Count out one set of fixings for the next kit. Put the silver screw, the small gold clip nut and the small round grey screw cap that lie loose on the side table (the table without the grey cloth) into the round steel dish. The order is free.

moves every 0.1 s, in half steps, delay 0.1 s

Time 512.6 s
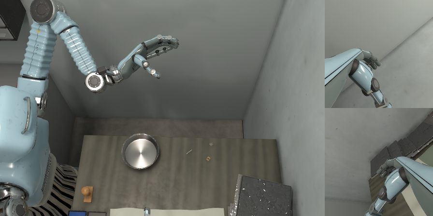C561 R491759301517504598589543482108t516523626i525655627m507655627r489656622l472656603e407804253 L491731423590496456457511410108t516477626i525345627m507345627r489344622l472344603e394715463

hold
R498494500 L498494500e498494498
R498480500e489476490 L496480499e495476495
R496464499500500498500e482454485 L496464499500500498500e491452489
R494452499e484444486 L494452501e488440484
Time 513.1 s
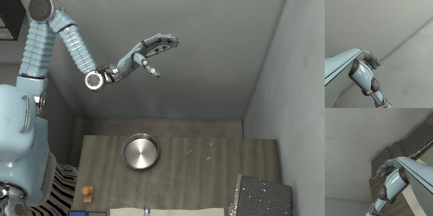C561 R491756301517504598589543483108t516523626i525655627m507655627r489656622l472656603e407802252 L491728423590496456457511410108t516477626i525345627m507345627r489344622l472344603e393713463

R498446500e490438487 L496446501e483442488
R500452500e491444493 L500452502e489444489
R500458500e488450496 L500458500e494444485
R500460500e490452497 L500458498e494444485
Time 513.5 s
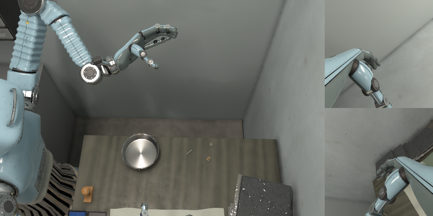C561 R490745301517504598589542483108t516523626i525655627m507655627r489656622l472656603e404789250 L490716424590495456457512410108t516477626i525345627m507345627r489344622l472344603e390700460

R500460500e490454497 L500460500e494448487
R500464500e490454499 L500464500e495450489
R500464500e488454498 L500464500e498450488
R500464500e488454496 L500464500e498448488
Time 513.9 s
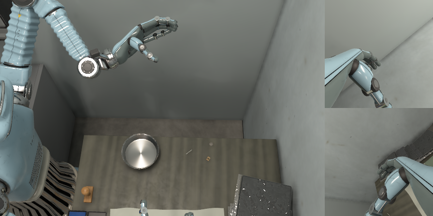C561 R490736301517504598589542483108t516523626i525655627m507655627r489656622l472656603e402778249 L490708423590495456457512411108t516477626i525345627m507345627r489344622l472344603e389688457

R500472500e486458498 L502472500500500502500e502452486
R502486500500500502500e488470498 L502486500e506466489
R502498498e494488497 L502498500
Re498498498
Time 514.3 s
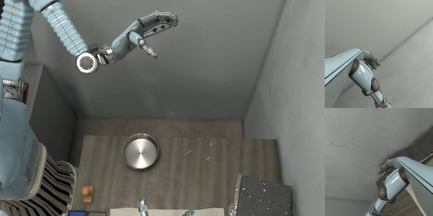C561 R491731301517504598589543483108t516523626i525655627m507655627r489656622l472656603e399769249 L491703423590496456457511411108t516477626i525345627m507345627r489344622l472344603e390678454

R500498500
hold
hold
E508498
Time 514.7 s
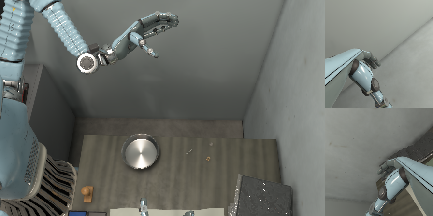C561 R491732301517504598589543483108t516523626i525655627m507655627r489656622l472656603e399769249 L491703423590496456457511411108t516477626i525345627m507345627r489344622l472344603e390678454

E531492
E564485
E595477
E615473
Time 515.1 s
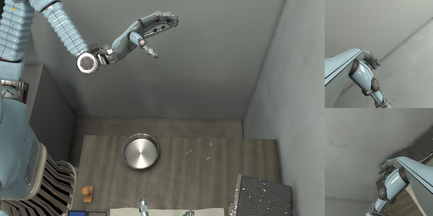C561 R491731301517504598589543483108t516523626i525655627m507655627r489656622l472656603e399769249 L491703423590496456457511411108t516477626i525345627m507345627r489344622l472344603e390678454

E617472
E601476
E569483
hold
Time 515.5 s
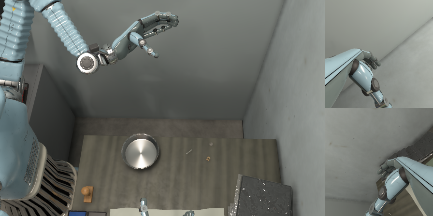C561 R491731301517504598589543483108t516523626i525655627m507655627r489656622l472656603e399769249 L491703423590496456457511411108t516477626i525345627m507345627r489344622l472344603e390678454

hold
hold
hold
hold
hold
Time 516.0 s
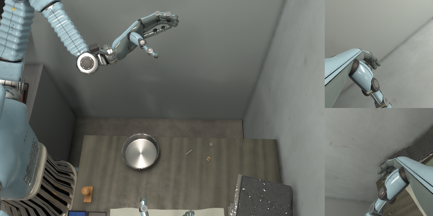C561 R491731301517504598589543483108t516523626i525655627m507655627r489656622l472656603e399769249 L491703423590496456457511411108t516477626i525345627m507345627r489344622l472344603e390678454

hold
Li499500500m500502500
Li497500500m499522502r499512503l500503502
Li494500500m498556491r499548501l502530515
Li493500500m500572471r500579477l507571508
Lm502558455r502574450l509586472
Li497500500r501541453l504558448
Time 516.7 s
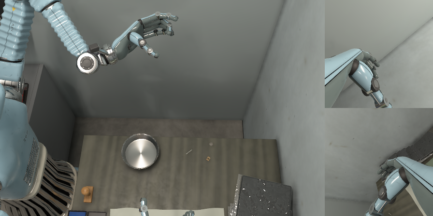C561 R491731301517504598589543483108t516523626i525655627m507655627r489656622l472656603e399769249 L491703423590496456457511411088t516477626i519345627m505402617r488396621l475380618e390678454

Lr501511478l501522457
Lt500500499m500503495r501501497l501503483
Lt500501499m500501498r501501497l502500497
Lt500501500r501500496l501500497
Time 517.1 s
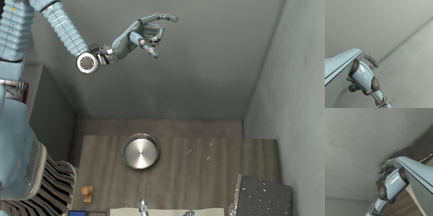C561 R491731301517504598589543483108t516523626i525655627m507655627r489656622l472656603e399769249 L491703423590496456457511411073t516477627i516345627m507431583r490436577l479440568e390678454

L500502500t500495500i500510500r500501495l501499495e499494493
L501508504t500492502i500512500e498476476
L499508508t500490500i500512500l501500498e497468469
L498502507t500490500i500512500e496480480
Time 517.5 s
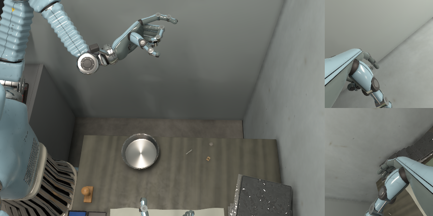C561 R491731301517504598589543483108t516523626i525655627m507655627r489656622l472656603e399769248 L491704424590496456457511411063t516471627i516354627m507431582r491437572l479439563e390676452

Lt500488499i500512500
Lt500492500i500512500
L500500500i500512500
Li500512500
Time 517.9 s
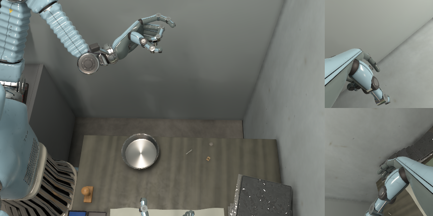C561 R491731301517504598589543483108t516523626i525655627m507655627r489656622l472656603e399769248 L491705425590496456457511411043t516459629i516369627m507431582r490437571l479439563e389673449

Lt500496498i500512500
L500502503498498501500t500492500i500512500
L499508511493498504500t500488500i500512500
L500518524485496507500t500488500i500505500e492504509
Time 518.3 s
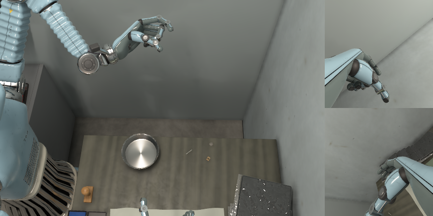C561 R491731301517504598589543483108t516523626i525655627m507655627r489656622l472656603e399769248 L491705425590496457457511410031t517455628i516384627m507431582r490437571l479439563e389673449

L500530540477494510500t499488499i500505500e489506512
L499544551466490513500t499488499e486512520
L496560556453488516500t499488499e484518527
L491572557443486517500t499489501e479522531
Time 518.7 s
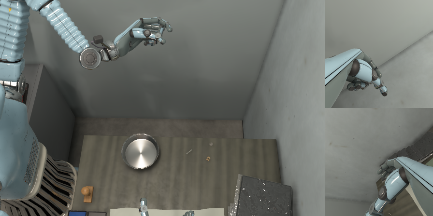C561 R491731301517504598589543483108t516523626i525655627m507655627r489656622l472656603e399769248 L491712433592495462462491408014t517441627i516391627m507430582r490437571l479439563e387675452

L486588557432484519500t499492501i500501500e476526534
L482600547419482519500t499498500i501504500m500501498r500500498l501500498e474532538
L478610527408480518500t498502500i500501500m500500499r500499500l501500500e477538541
L476616502397480518500t499498498r500500501e480546541
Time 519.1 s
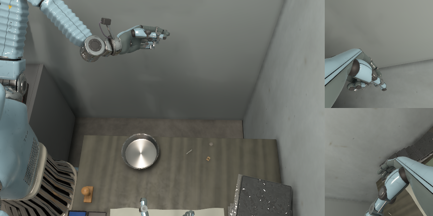C561 R491731301517504598589543483108t516523626i525655627m507655627r489656622l472656603e399769248 L489731446597492476476441423002t518431628i516393627m507431582r491437571l479439562e382681460

L478610474387478515500t499496500i500502500m500500498r500499500l501500500e481552540
L481600448378474515500m501501496r500500497l501500497e487558537
L489582423373472514500r500500496
L499556401366468515500t498501499i499499500m501500500r500500501l500500501
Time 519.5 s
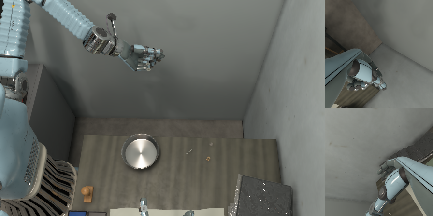C561 R491731301517504598589543483108t516523626i525655627m507655627r489656622l472656603e399769248 L484755442600494502494400494000t518428628i517394627m507431581r491437570l480439562e378694470

L511526390360466515500t498501498
L522500391358464516500t498503499m500499500e515574524
L533478400358462519500l501500501e524574516
L548462414359460523500e539580509
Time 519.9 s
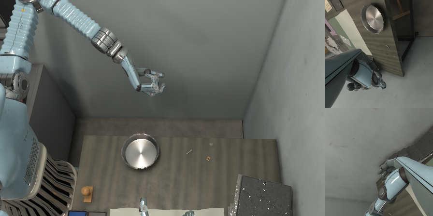C561 R491731301517504598589543483108t516523626i525655627m507655627r489656622l472656603e399769248 L486764420595521523492445583000t517427626i516393627m507431581r491437571l479439562e380710476

L556462433363460528500e547582502
L565466452369458531500
L569484470377458537500
L568504481386458540500e561564479
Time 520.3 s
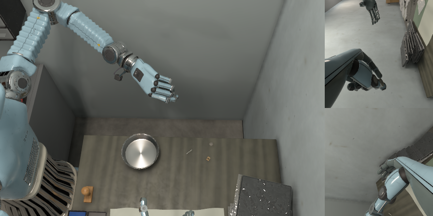C561 R491731301517504598589543483108t516523626i525655627m507655627r489656622l472656603e399769248 L498758405579560508462538584001t517429627i516393627m507431581r491437571l479439563e390726477

L565526489396456542500e560554475
L556546489409458544500e561548469
L544566486423460545500e558540466
L533576483434460546500e557532462
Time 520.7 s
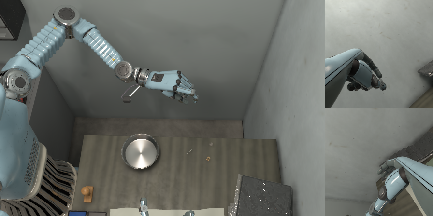C561 R491731301517504598589543483108t516523626i525655627m507655627r489656622l472656603e399769248 L511764400558577473425563520001t517430627i516393627m507431581r491437571l479439563e403739471

L520582477446462544500e554524462
L509582477457466542500e550516463
L500578476467470539500e544512465
L493568477476474534500e539508466
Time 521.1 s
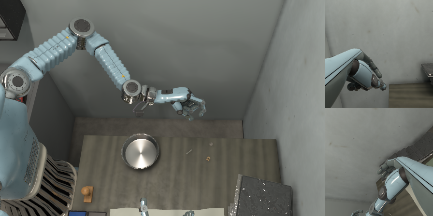C561 R491731301517504598589543483108t516523626i525655627m507655627r489656622l472656603e399769249 L515782394542577452409532473001t517430627i516393627m507431581r491437571l479439563e415744463

L487558479484478530500e533504471
L486546483487482525500e526502475
L487534488492486518500e518500482
L491520492496490511500e514496488
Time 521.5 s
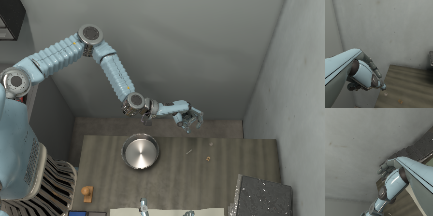C561 R491731301517504598589543483108t516523626i525655627m507655627r489656622l472656603e399769248 L513795389533578447411506454001t517430627i516393627m507431581r491437571l479439563e422746456

L495512497498496507500e508500493
hold
hold
hold
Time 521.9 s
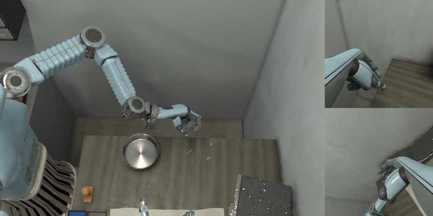C561 R491731301517504598589543483108t516523626i525655627m507655627r489656622l472656603e399769248 L512798388531579446413500450001t517430627i516393627m507431581r491437571l479439563e424746455

hold
L514524488500490500500
L529550478500480500500
L532566473502474499500
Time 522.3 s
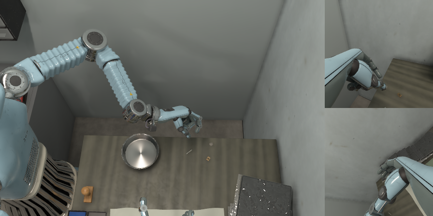C561 R491731302517504598589543483108t516523626i525655627m507655627r489656622l472656603e399769249 L514802387533579448416499446001t517430627i516393627m507431581r491437571l479439563e425748453

L530568474502470499500e533556419
L521560479500474500500
L515544484500482500500
L506524492
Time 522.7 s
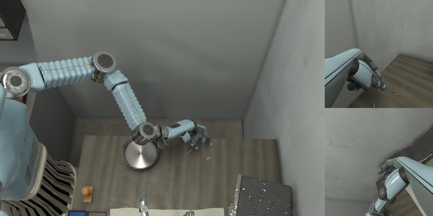C561 R491731301517504598589543483108t516523626i525655627m507655627r489656622l472656603e399769248 L520815382542579455428500431001t517430627i516393627m507431581r491437571l479439563e432760437

hold
hold
hold
L511510491
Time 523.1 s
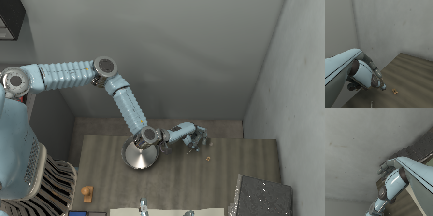C561 R491731301517504598589543483108t516523626i525655627m507655627r489656622l472656603e399769249 L521817381543579456429500429001t517430627i516393627m507431581r491437571l479439563e432762433

L521518482500498500500
L527524477
L528524474
L523524478
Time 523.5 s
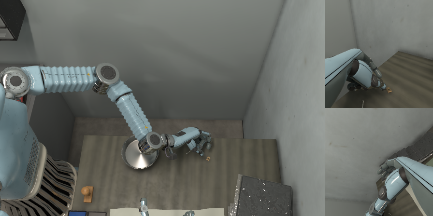C561 R491731301517504598589543483108t516523626i525655627m507655627r489656622l472656603e399769249 L526822377544579457430500429001t517430627i516393627m507431581r491437571l479439563e434765427

L517522486
L508518493
L502516499
L498512501
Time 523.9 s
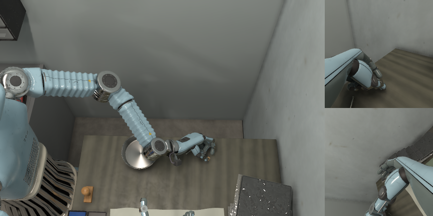C561 R491731301517504598589543483108t516523626i525655627m507655627r489656622l472656603e399769248 L529826375544579457430500429001t517430627i516393627m507431581r491437571l479439563e435767420

L499510498e503498495
hold
hold
hold
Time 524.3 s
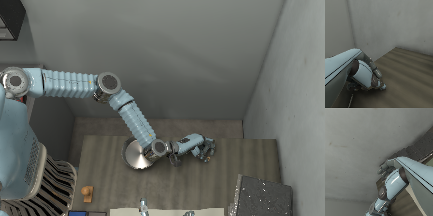C561 R491731301517504598589543483108t516523626i525655627m507655627r489656622l472656603e399769249 L529828374544579457430500429001t517430627i516393627m507431581r491437571l479439563e435767419

hold
hold
L498500501
hold
L498502501
hold
L500500500
L500500500
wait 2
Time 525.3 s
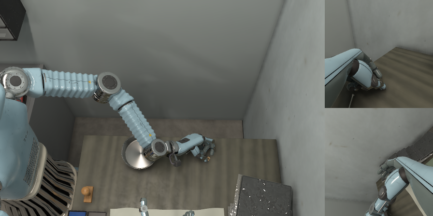C561 R491731301517504598589543483108t516523626i525655627m507655627r489656622l472656603e399769249 L529829375544579457430500429001t517430627i516393627m507431581r491437571l479439563e435768419

L500500500
L499502498500502500500
hold
Lt499500499
Li500501500
hold
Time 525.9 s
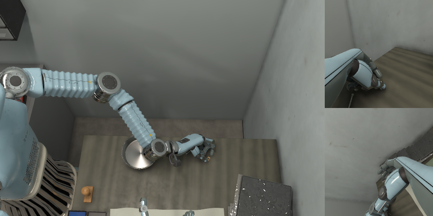C561 R491731301517504598589543483108t516523626i525655627m507655627r489656622l472656603e399769249 L529829374543579456429500429001t517429627i516393627m507431581r491437571l479439563e435768419

hold
L500500500t499501501
Lt499502501
hold
Lt499503501
Lt499503501
Lt499504501
Lt500491500i501505500
Lt500490499
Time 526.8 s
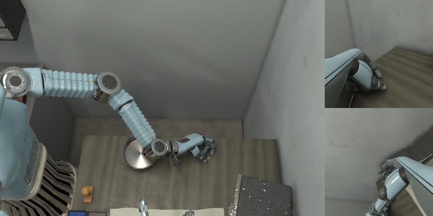C561 R491731301517504598589543483108t516523626i525655627m507655627r489656622l472656603e399769249 L529829375543579456429500429003t516431627i516393628m507431581r491437571l479439563e435768420

L500502500502498499500t500490499i500505500
Lt499498499i500505500
L500502500500500500500t499499499i500505500
Lt499490497i501505500
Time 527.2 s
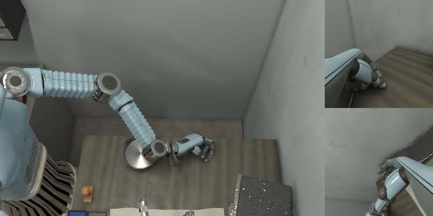C561 R491731301517504598589543483108t516523626i525655627m507655627r489656622l472656603e399769248 L529829375544579457430500429000t517426628i517398628m507429581r491437571l479439563e435768419

Lt499495499i501505500
Lt499502500i500502500
Li500504499m500502499r499500499l501500499
Lt499497498i501509498m500502497r499500497l501500497
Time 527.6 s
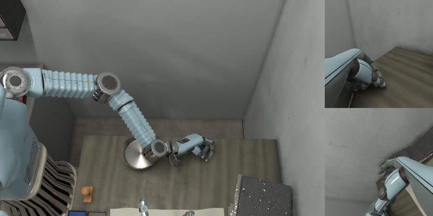C561 R491731301517504598589543483108t516523626i525655627m507655627r489656622l472656603e399769249 L529829374544579457429500429000t518425627i518401628m507430582r491437571l480439563e435768419

Lm500501496r500500496
Lt498495498i501507499m501501496l501500497
L500498500i501505499m501501496r500500496l501500497
L500496500r499500496l501500497
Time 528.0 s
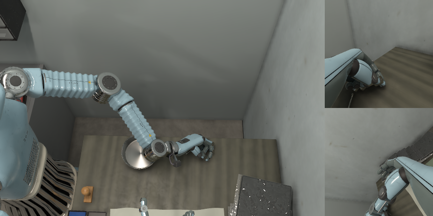C561 R491731301517504598589543483108t516523626i525655627m507655627r489656622l472656603e399769249 L529829374544579457429500429000t519422626i518406627m507431580r491437568l480439559e435768419

L500490500i500505499r499500496l501500497
L500486500r500500496l500500497
L497480505m500501496r500500496l500500497
L488470513r500500496l500500497
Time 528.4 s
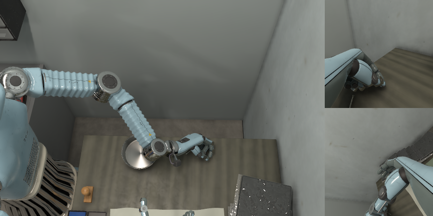C561 R491731301517504598589543483108t516523626i525655627m507655627r489656622l472656603e399769249 L529827374544579457429500429000t518423626i518406627m507432580r491438563l479439555e435767420

L477462525
L463460534t498496498i501506498m501501496r499499498l500499497
L466470531t498495498i501507498e490480550
L485486516t499493498i502508497r499498499
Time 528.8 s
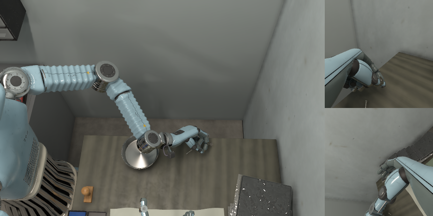C561 R491731301517504598589543483108t516523626i525655627m507655627r489656622l472656603e399769249 L523819380544579457430500429000t518423626i518407627m507432580r491438559l478438552e433764429

Li502509497r500498499
L500500500i501508498
Lt498496499i500504499r500498499
L489496499
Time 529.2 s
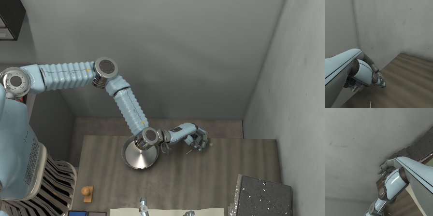C561 R491731301517504598589543483108t516523626i525655627m507655627r489656622l472656603e399769248 L522818381544579457429500429000t518423627i519408627m507431580r491436558l478438551e433762432

L470488496500502500500t498496498
L449482496503504500500
L431478493503504500500
L420480490502506499500t499495498i501506498e482494531
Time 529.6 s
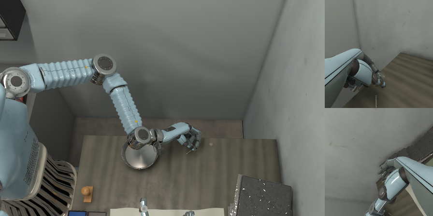C561 R491731301517504598589543483108t516523626i525655627m507655627r489656622l472656603e399769248 L514815381543579457428501430000t518424626i519407627m507431580r491435557l478438551e431762436

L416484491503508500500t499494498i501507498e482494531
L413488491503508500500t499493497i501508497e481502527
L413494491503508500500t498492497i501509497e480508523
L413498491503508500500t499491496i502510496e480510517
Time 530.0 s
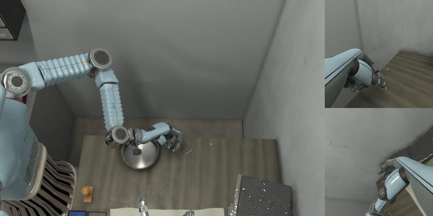C561 R491731301517504598589543483108t516523626i525655627m507655627r489656622l472656603e399769249 L495811378541580456425503434000t518424626i519407627m507432580r491435557l478438551e427762443

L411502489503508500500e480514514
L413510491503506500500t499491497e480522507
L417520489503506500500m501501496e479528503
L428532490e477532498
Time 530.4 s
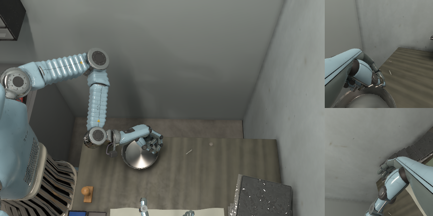C561 R491731301517504598589543483108t516523626i525655627m507655627r489656622l472656603e399769249 L475813376539581456421504439000t518423626i520408627m507432580r491435557l478438551e422765446

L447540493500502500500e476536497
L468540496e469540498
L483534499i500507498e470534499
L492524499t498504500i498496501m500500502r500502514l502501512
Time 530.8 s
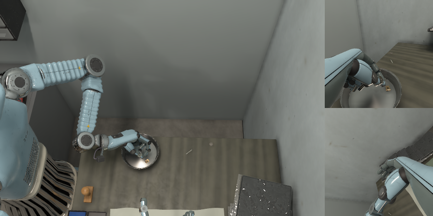C561 R491731301517504598589543483108t516523626i525655627m507655627r489656622l472656603e399769249 L465821375538581455420505440000t519422626i520410626m507431579r491435557l478438551e417773445

L497512500t498503500
L500504500i499497501
hold
hold
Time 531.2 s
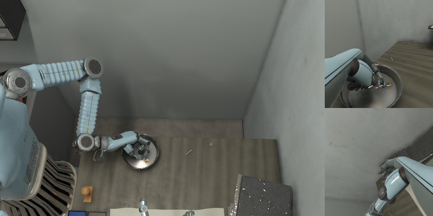C561 R491731301517504598589543483108t516523626i525655627m507655627r489656622l472656603e399769249 L465823375538581455420504440000t518424626i518407627m507431581r491437571l479439563e414776445

hold
L500482500t498505501i498486500
L504462502
L514444504i499489500m499500500
L524438506e522464510
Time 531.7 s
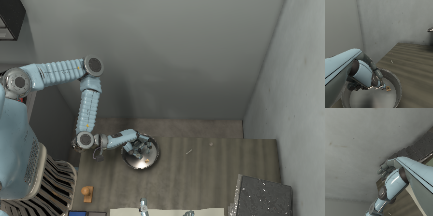C561 R491731301517504598589543483108t516523626i525655627m507655627r489656622l472656603e399769249 L466818375538581455420504440000t516429627i517394627m507431581r491437571l479439563e415774446

L542452512e523460512
L553472513i499500500m501500500e518466511
L535486510
L511494504
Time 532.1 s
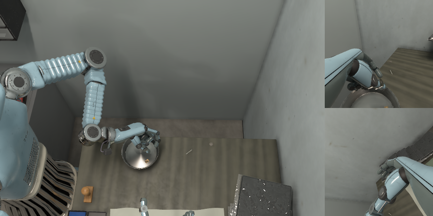C561 R491731301517504598589543483108t516523626i525655627m507655627r489656622l472656603e399769249 L475809377538581455420504440002t516430627i517393627m506431581r491437571l479439563e419767448

hold
hold
Lt500501500
Lt500505501i500493502m500499505
Lt499518503i499480503m499492522
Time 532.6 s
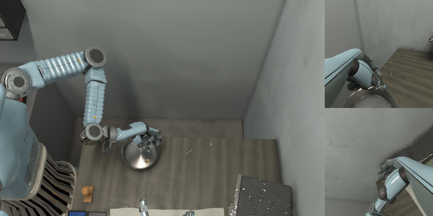C561 R491731301517504598589543483108t516523626i525655627m507655627r489656622l472656603e399769249 L475809378538581455420504440003t516431627i516392628m507431581r491437571l479439563e420766448

Lt500531502i505464501m497457543
Lt500533500i508465499m497432542
Lt501528497i506478497m501427521
Lt500518496i505488497m503454502
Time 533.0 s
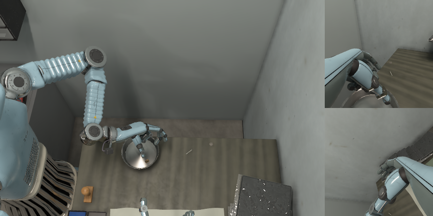C561 R491731301517504598589543483108t516523626i525655627m507655627r489656622l472656603e399769249 L475809378538581455420504440082t516464630i522353630m504378630r491437571l479439563e419766448

Lt500510497m503479496
hold
hold
L521500503507492505500t500498501i501505500m500505500
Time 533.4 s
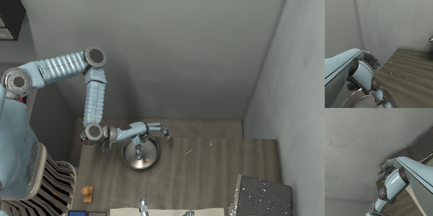C561 R491731301517504598589543483108t516523626i525655627m507655627r489656622l472656603e399769249 L475809378538581455420504440108t516477627i525346627m507345627r491437571l479439563e419766448

L543502508513482510500t500481501i501512500m500512500
L548504506519478513500t500487500i500512500m500512500
L545502506519478513500t500485499i500512500m500512500
L541502505519478513500t500494499i500512500m500512500e538494443
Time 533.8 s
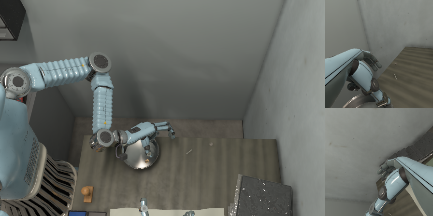C561 R491731301517504598589543483108t516523626i525655627m507655627r489656622l472656603e399769249 L484810380537588469428506431089t516463628i526358627m507357627r491437571l479439563e425766442

L538504504520478514500t500496500i500512500m500512500e537492442
L538506504520478514500t500497498i500512500m500512500e533496440
L538508504519476513500t500496498i500512500m500512500e529498438
L538510504519476513500t500491500i500512500m500512500e526496435
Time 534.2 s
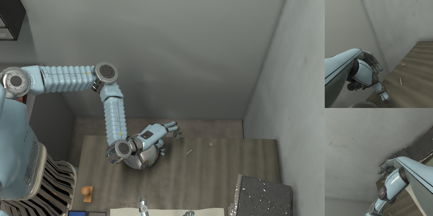C561 R491732301517504598589543483108t516523626i525655627m507655627r489656622l472656603e399769249 L492811382531594489440510420068t516457628i526374627m507373627r491437571l479439563e432766429

L538510504519478513500t500488500i500512500m500512500
L539512503519478513500t500488500i500512500m500512500
L541516505519478513500t500488499i500512500m500512500
L539518506515482511500t500488499i500511500m500512500
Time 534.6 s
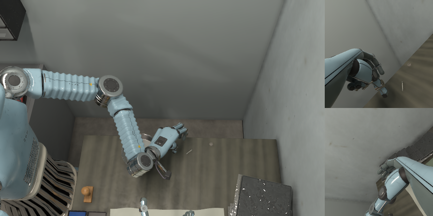C561 R491731301517504598589543483108t516523626i525655627m507655627r489656622l472656603e399769249 L501815383521598507454516413039t516444628i526389627m507388627r491437571l479439563e438765413

L534516505512486508500t500489499i500505500m500505500
L520508504t500489500i500503500m500504500
Lt500489500
Lt500497500i499504500m500504500r500500499l501500499
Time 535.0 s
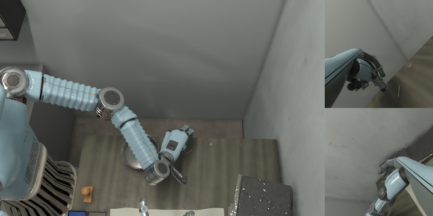C561 R491731301517504598589543483108t516523626i525655627m507655627r489656622l472656603e399769248 L506817385514598516461521410016t516429627i526397627m507397627r491437571l479439563e439763400

Lt500504501i500501500m500501500r500500501l501500500
Lt500499499r500500501
L502502499m500499500r500500501
L515514495500498500500
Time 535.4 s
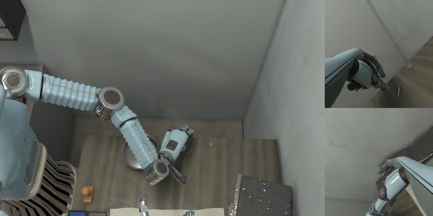C561 R491731301517504598589543483108t516523626i525655627m507655627r489656622l472656603e399769249 L506817385515598516461521410012t516427627i526399627m507399627r491437572l480439563e439763401

L526526491500496500500
L529532488
L525530489502498499500
L516526494
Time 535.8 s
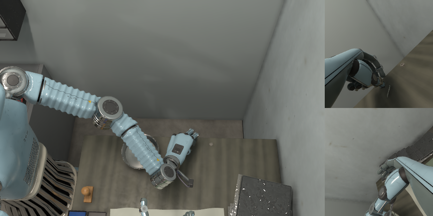C561 R491731301517504598589543483108t516523626i525655627m507655627r489656622l472656603e399769249 L512823383514598517463521409009t516424626i526398627m507398627r491437572l480439563e439764391

L506522498
L500518500499500498500
L498512501
L500506500
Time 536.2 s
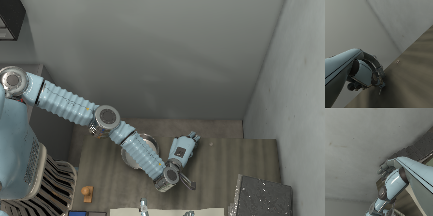C561 R491731301517504598589543483108t516523626i525655627m507655627r489656622l472656603e399769248 L513828382514598517464521409009t516424626i526398627m507398627r491437572l480439563e436765383

L500504500
hold
hold
Lt500501501
Lt500498500i500505500m500505500
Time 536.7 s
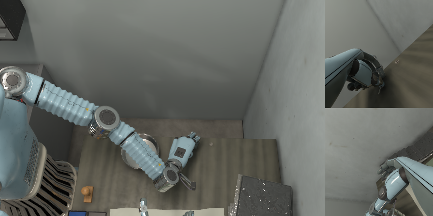C561 R491731301517504598589543483108t516523626i525655627m507655627r489656622l472656603e399769249 L513828382515598517463521409008t516423626i526398627m507398627r491437572l480439563e436765382

Lt500497500
Lt500497500i500505500m500505500
Lt500501500i500505500m500505500
Lt501500500
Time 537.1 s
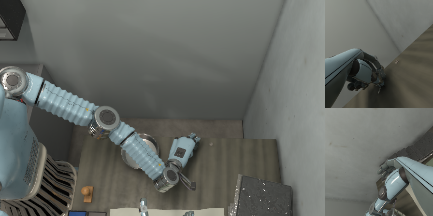C561 R491731301517504598589543483108t516523626i525655627m507655627r489656622l472656603e399769249 L513828382515598516463521409000t516421626i526404627m507404627r491437572l480439563e436765382

L498504501t500497499i500501500m500501500r500500499
Lt501492498i499502499m499502499r500500497l500500497
L498506501t501487495i498505498m499506497r500501496
L500506503t501486494i498508497m499508497r500500496l501500496
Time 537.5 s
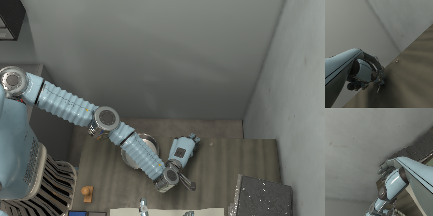C561 R491731301517504598589543483108t516523626i525655627m507655627r489656622l472656603e399769249 L513829382515598517464521409000t517417625i525407627m507407627r491437570l479439561e436765382

Lr499500496l501500496
Lr499500496
Li498507498r499500496l501500497
Lr500500496l500500497
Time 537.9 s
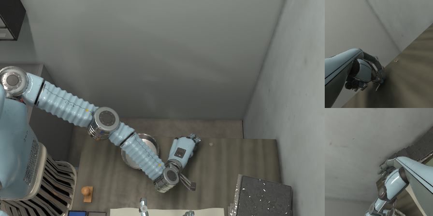C561 R491731301517504598589543483108t516523626i525655627m507655627r489656622l472656603e399769249 L513829382515598517464521409000t516414624i526407627m506409626r490437565l479439557e436765382

Lr500500496l500500497
Lr500500496l500500497
Ll500499497
L498500501r499499498
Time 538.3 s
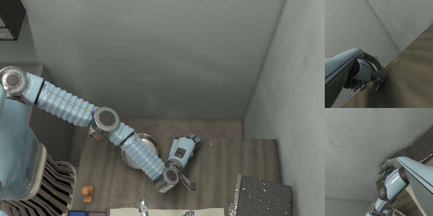C561 R491731301517504598589543483108t516523626i525655627m507655627r489656622l472656603e399769249 L513829382515598517464521409000t516414624i526407627m506409626r491438560l479439553e436765382

L498496501r499498498l500499498
L501490502
L498482501r500498499
L491474502
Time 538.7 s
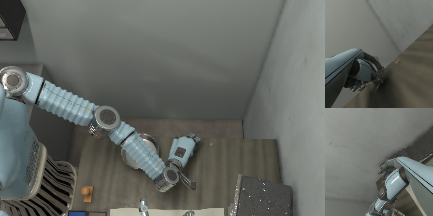C561 R491731301517504598589543483108t516523626i525655627m507655627r489656622l472656603e399769249 L513827382515598517464521409000t516414624i526407627m506409626r490436558l478437551e436765383

L484468509
L472462513e513492565
L463462516
L475476511
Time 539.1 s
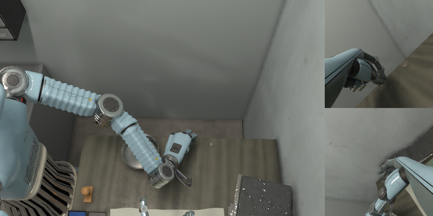C561 R491731301517504598589543483108t516523626i525655627m507655627r489656622l472656603e399769249 L509820384515597516463521409000t516414624i526407627m506409626r490435558l478437551e439764394

L491492505
hold
hold
L480488496497506500500
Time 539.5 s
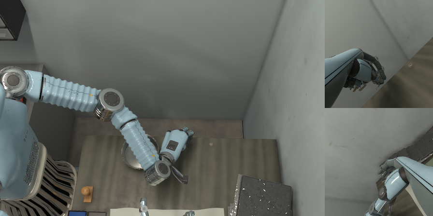C561 R491731301517504598589543483108t516523626i525655627m507655627r489656622l472656603e399769249 L506818385515598517463521409000t516414624i526407627m506409626r490435558l478437551e439763399

L460476490493514498500e504488560
L440472488488522495500e514456578
L427474489485528495500e514442580
L421482488485530497500e501460575
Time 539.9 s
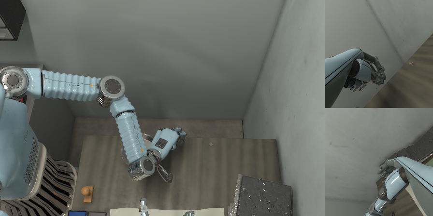C561 R491731301517504598589543483108t516523626i525655627m507655627r489656622l472656603e399769249 L497813382520598508452517414000t516414624i526407627m506409626r490435558l478437551e441759410

L423488487485532497500e491482566
L424492489483532496500e484494561
L423498487483532496500e480500557
L419506485483532496500e476508549
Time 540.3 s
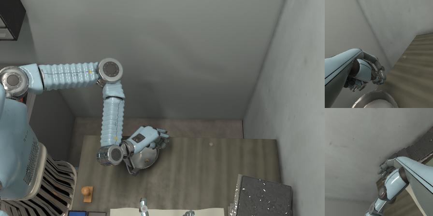C561 R491731301517504598589543483108t516523626i525655627m507655627r489656622l472656603e399769249 L480811379524597490433509426000t516414624i526407627m506409626r490435558l478437551e439754425

L418514484483530496500e476514539
L430528486487522498500e480522523
L447538487493514498500e484528506
L467536492
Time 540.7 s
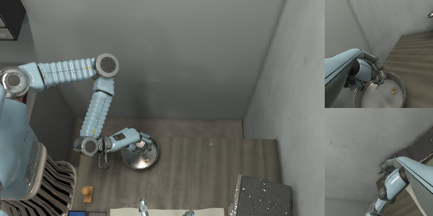C561 R491731301517504598589543483108t516523626i525655627m507655627r489656622l472656603e399769249 L464815375524594476420505440000t516414624i526407627m506409626r490435558l478437551e434757434

L483530496
L493526498498500501500
L497518500i498506498m500505498
L498508501t501496498i499501499m500500499r500500502l501500502
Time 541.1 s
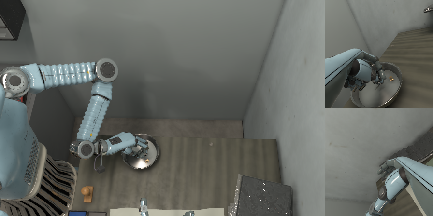C561 R491731301517504598589543483108t516523626i525655627m507655627r489656622l472656603e399769249 L461822374523594475419504442000t516414624i526407627m506409626r490435558l478437551e432762433

Lt500506501i500492500m500491500r500500505l501501503
Lt500513503i501489501m500485501r500503510l502502510
Lt500512503i501489501m500485501r500501510l501501506
Lt500511502i500492500
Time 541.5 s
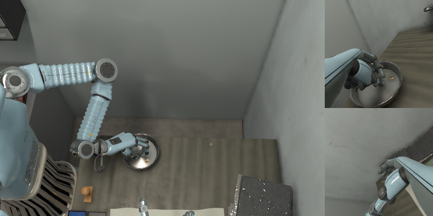C561 R491731301517504598589543483108t516523626i525655627m507655627r489656622l472656603e399769249 L461822374523594475419504442007t516422626i526398627m506398627r491437566l479440558e432763433

Lm500497500r500500503l501500502
Lr500500502l501500502
Lr500500502l501500502
Ll501500502
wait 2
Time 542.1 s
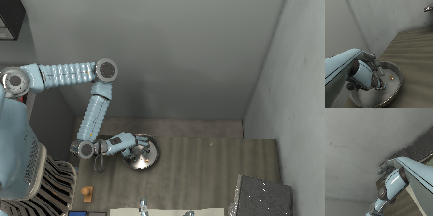C561 R491731301517504598589543483108t516523626i525655627m507655627r489656622l472656603e399769249 L461822374523594475419504442021t516430627i526392627m506392627r491437572l480439562e432763433

L504480502t500495499i500501500
L514462504t500492498i500502500m500502500r500500498l500500499
L536454508503502500500t500496499i500501500m501500500r500500499l501500500e515454514
L560454514506506500500t500496499i499502500m500502500r500500498l500500499e515440521
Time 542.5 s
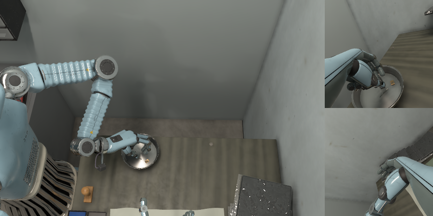C561 R491731301517504598589543483108t516523626i525655627m507655627r489656622l472656603e399769249 L463817375523594475419504442015t516424626i526394627m506393627r491437571l479439562e432760435

L578466520507510502500t500501500i500501500m500501500r500500501l500500501e508438530
L588478522508514501500t500498500i500502500m500502500r500500499l500500499e502444530
L592486524511518501500t500497499i500503499m500502499r500500496l501500496e501450526
L593494523513520502500l501500496e500458521
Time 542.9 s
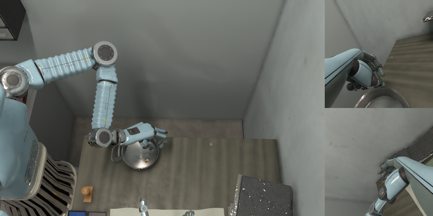C561 R491731301517504598589543483108t516523626i525655627m507655627r489656622l472656603e399769249 L481811379520596479414507449012t516423626i526395627m507395627r491437571l479440561e435747440

L593500523513520502500t500503501i500501501m500502501r500500502l501500502e499464514
L592502524511522501500m500501501r499500503l500500502e501470507
L592506524513522500500l500500502e503478503
L593510523514522501500r500499501l500500502e506488495
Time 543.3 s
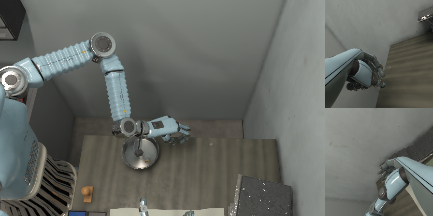C561 R491731301517504598589543483108t516523626i525655627m507655627r489656622l472656603e399769249 L501811385515598485407509464011t516424626i525397628m507396627r491438571l479440561e435739442

L593512523514520501500l501500502e510492487
L589514524511518501500e511498480
L582516522510516499500e513504475
L572518520507514499500
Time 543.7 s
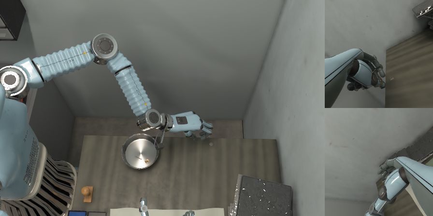C561 R491731301517504598589543483108t516523626i525655627m507655627r489656622l472656603e399769248 L521814390511599493403510479012t516425626i526397628m507396627r491437572l480440563e437737439

L556516513507510499500
L540512510504506499500
L521508506
hold
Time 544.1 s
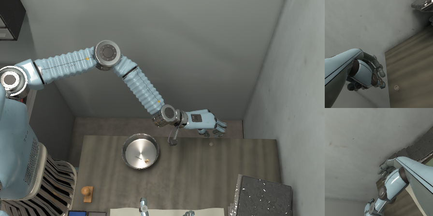C561 R491731301517504598589543483108t516523626i525655627m507655627r489656622l472656603e399769248 L533817393511599496401510487012t516425626i526397628m507396627r491437572l480440563e440739434

hold
hold
hold
L502516490
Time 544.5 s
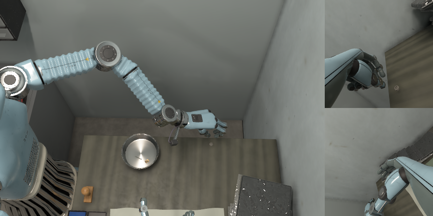C561 R491731301517504598589543483108t516523626i525655627m507655627r489656622l472656603e399769248 L533817393511599496401510487012t516425626i526397628m507396627r491437572l480440563e440740434

L504532480
L502536477
L501532483
L502526490e503516479
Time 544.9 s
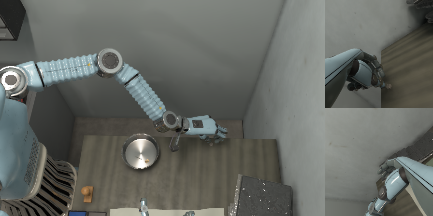C561 R491731301517504598589543483108t516523626i525655627m507655627r489656622l472656603e399769249 L534824389511599496401510487012t516425626i526397628m507396627r491437572l480440563e441744430

L499522496
L499516498
L498514501
hold
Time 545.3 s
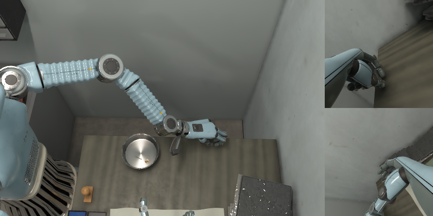C561 R491731301517504598589543483108t516523626i525655627m507655627r489656622l472656603e399769249 L534828388511599496401510487012t516425626i526397628m507396627r491437572l480440563e441748426

hold
hold
Lt500501500
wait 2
Lt500497501i500505500m500505500
Lt500495500
L498502501t500496500i500505500m500505500
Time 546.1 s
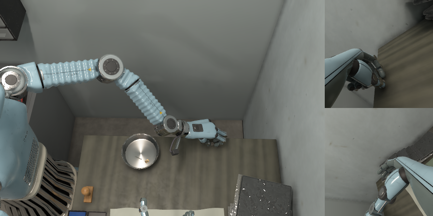C561 R491731301517504598589543483108t516523626i525655627m507655627r489656622l472656603e399769249 L534828388511599496401510487009t517424627i526399628m507399627r491437572l480440563e441748426

Lt500502499i500505499m500501500
Lt500501500i500501500
Lt500495498i500501499m500502499r499500499l500500499
Lt500491498i499501499m500503499r499501496l501500496
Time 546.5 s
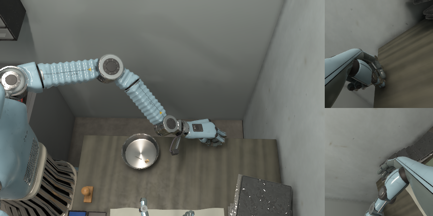C561 R491731301517504598589543483108t516523626i525655627m507655627r489656622l472656603e399769249 L534828388511599496401511486005t517423627i526403628m507401627r491437572l480440563e441748426

Lt500493498
Lr500500496l501500496
Lr500500496l501500497
Lt500499500i500502500r500500496l501500497
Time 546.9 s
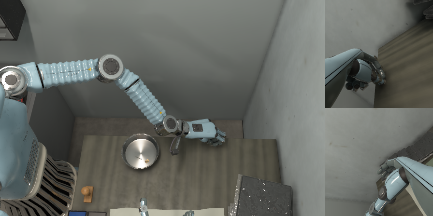C561 R491731301517504598589543483108t516523626i525655627m507655627r489656622l472656603e399769249 L534828389511599496401511486000t517416625i525403627m507403627r490437567l479439558e441748426

Lt500499500r500500496l501500497
Lt500498499r500500496l500500497
Lt500497499i499503499m500502499r500500496l500500497
Ll500499497
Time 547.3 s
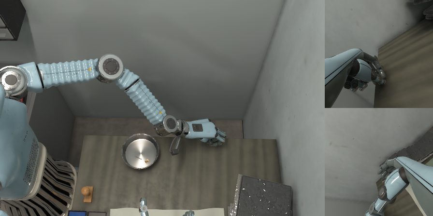C561 R491731301517504598589543483108t516523626i525655627m507655627r489656622l472656603e399769249 L534828388511599496401511486000t517416625i525403627m507403627r491438563l479439554e441748426

Lr499499497
L500500500l500499498
L500496500r499498498
L500490500
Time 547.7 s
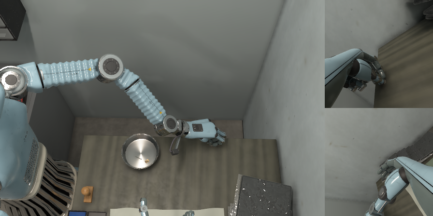C561 R491731301517504598589543483108t516523626i525655627m507655627r489656622l472656603e399769249 L534828388511599496401510487000t517416625i525403627m507403627r490437559l478438551e441748427

L500482500
L496472501r500498499
L490466501
L484462503
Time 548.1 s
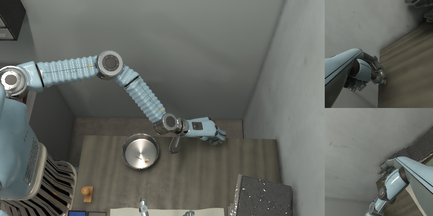C561 R491731301517504598589543483108t516523626i525655627m507655627r489656622l472656603e399769249 L533824389511599496402511487000t517416625i525403627m507404626r490436558l478438551e441746428

L483462504
L488476505
L496492501
Le503492497
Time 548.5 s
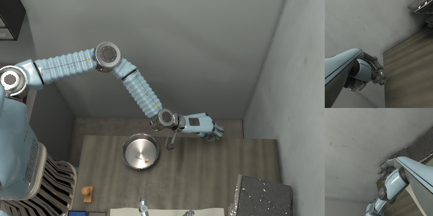C561 R491731301517504598589543483108t516523626i525655627m507655627r489656622l472656603e399769249 L530818389511599496402511486000t517416625i525403627m507404626r490435558l478438551e440741433

hold
hold
L477492501498504501500
L453486498496510501500
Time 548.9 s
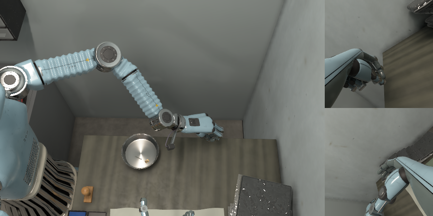C561 R491731301517504598589543483108t516523626i525655627m507655627r489656622l472656603e399769249 L530817389511599496401510487000t517416625i525403627m507404626r490435558l478438551e440740433

L432480498493514501500
L418480497490518503500e462472567
L411484497488524505500e457470566
L408488497487526506500
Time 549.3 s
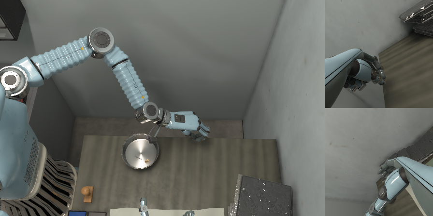C561 R491731301517504598589543483108t516523626i525655627m507655627r489656622l472656603e399769249 L514813388509599489400509498000t517416625i525403627m507404626r490435558l478438551e434736445

L407490496487526506500
L407494496487528506500
L407496496485528507500
L407498496485528507500e446488544
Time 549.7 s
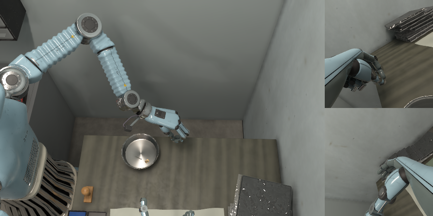C561 R491731301517504598589543483108t516523626i525655627m507655627r489656622l472656603e399769249 L493811387502598479402506518000t516416625i525403627m507404626r490435558l478438551e423732458

L407502496487526506500e447488540
L407506496488524505500e445500537
L408514494488522505500e446508533
L412522496490518503500e453516525
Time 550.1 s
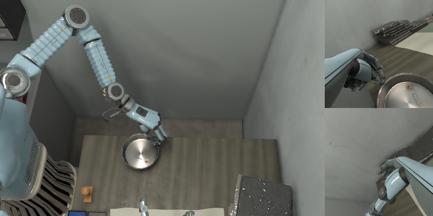C561 R491731301517504598589543483108t516523626i525655627m507655627r489656622l472656603e399769249 L473812385494595470406505535000t516416625i525403627m507404626r490435558l478438551e410731468

L425532496493512504500
L446536496
L466536497
L483532499
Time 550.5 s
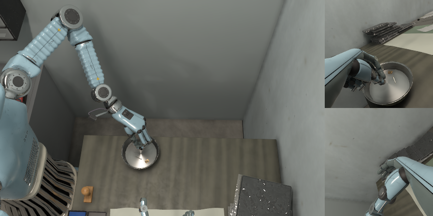C561 R491731301517504598589543483108t516523626i525655627m507655627r489656622l472656603e399769249 L458819385490594467409505541000t516416625i525403627m507404626r490435558l478438551e402735472

L493524501
L497516500
L499508498t500501500i500499499m500498500r500500502l501500502
L500502500t500508502i500494500m500493501r500501505l501500504
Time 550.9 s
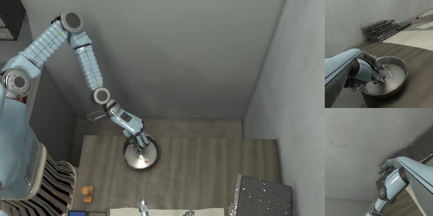C561 R491731301517504598589543483108t516523626i525655627m507655627r489656622l472656603e399769249 L457823384490594467409505541000t516416625i525403627m507404626r490435558l478438551e401740472

Lt500512502i501490500m500489501r500503510l502503508
Lt500510502r500501510l501501509
Lt500507501r500500507
Lr500500503
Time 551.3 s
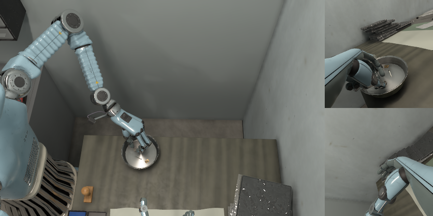C561 R491731301517504598589543483108t516523626i525655627m507655627r489656622l472656603e399769249 L457824384490594467409505541016t516426627i526394627m507393627r491437568l479440561e401741472

Lt500502500r500500502l501500501
Ll501500501
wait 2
L498482501
L498462504t500501501i500496500m500496500
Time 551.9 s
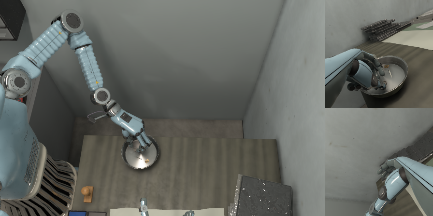C561 R491731301517504598589543483108t516523626i525655627m507655627r489656622l472656603e399769249 L457823384490594467409505541019t516429627i526393627m507393627r491437571l479439563e401741472

L501444510t500514501i500486500m500486500
L500432518498500501500t500512501
L500426531491500508500t500510500
L502424543484502512500
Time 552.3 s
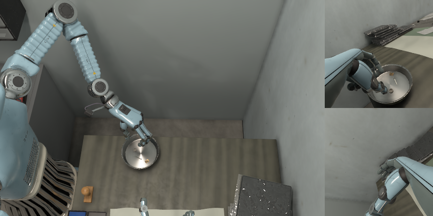C561 R491731301517504598589543483108t516523626i525655627m507655627r489656622l472656603e399769249 L457810388489593466409504541043t516440628i526381627m507380627r491437571l479439563e398730474

L505426551478502514500
L504432557476502515500t500499498
L503442556479502515500
L503452550484502512500
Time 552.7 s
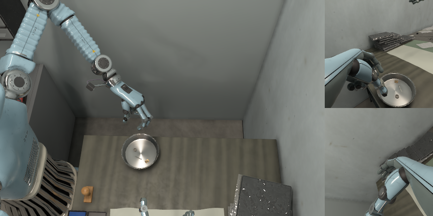C561 R491731301517504598589543483108t516523626i525655627m507655627r489656622l472656603e399769249 L457794399479585452409501542047t516443628i526379627m507379627r491437571l479439563e386717477

L503470529
L501490510497500503500
hold
hold
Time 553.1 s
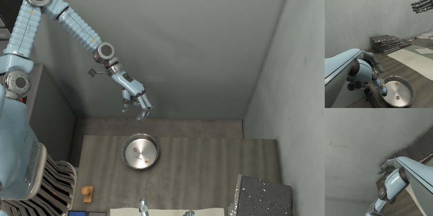C561 R491731301517504598589543483108t516523626i525655627m507655627r489656622l472656603e399769249 L457788404475581447409500542047t516443627i526379627m507379627r491437571l479439563e382712477

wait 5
L499500498
hold
L500500500
hold
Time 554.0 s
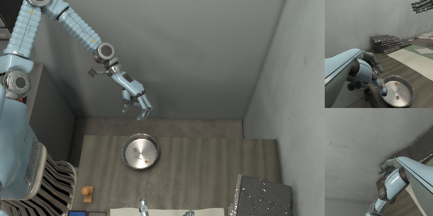C561 R491731301517504598589543483108t516523626i525655627m507655627r489656622l472656603e399769249 L457789403475581447409500542047t516443627i526379627m507379627r491437571l479439563e382712477

hold
hold
hold
hold
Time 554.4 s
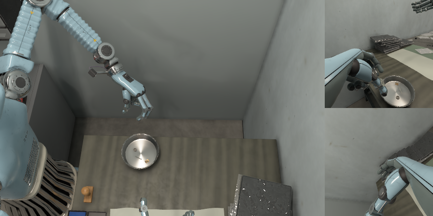C561 R491731301517504598589543483108t516523626i525655627m507655627r489656622l472656603e399769249 L457789403475581447409500542047t516443627i526379627m507379627r491437571l479439563e382712477

done
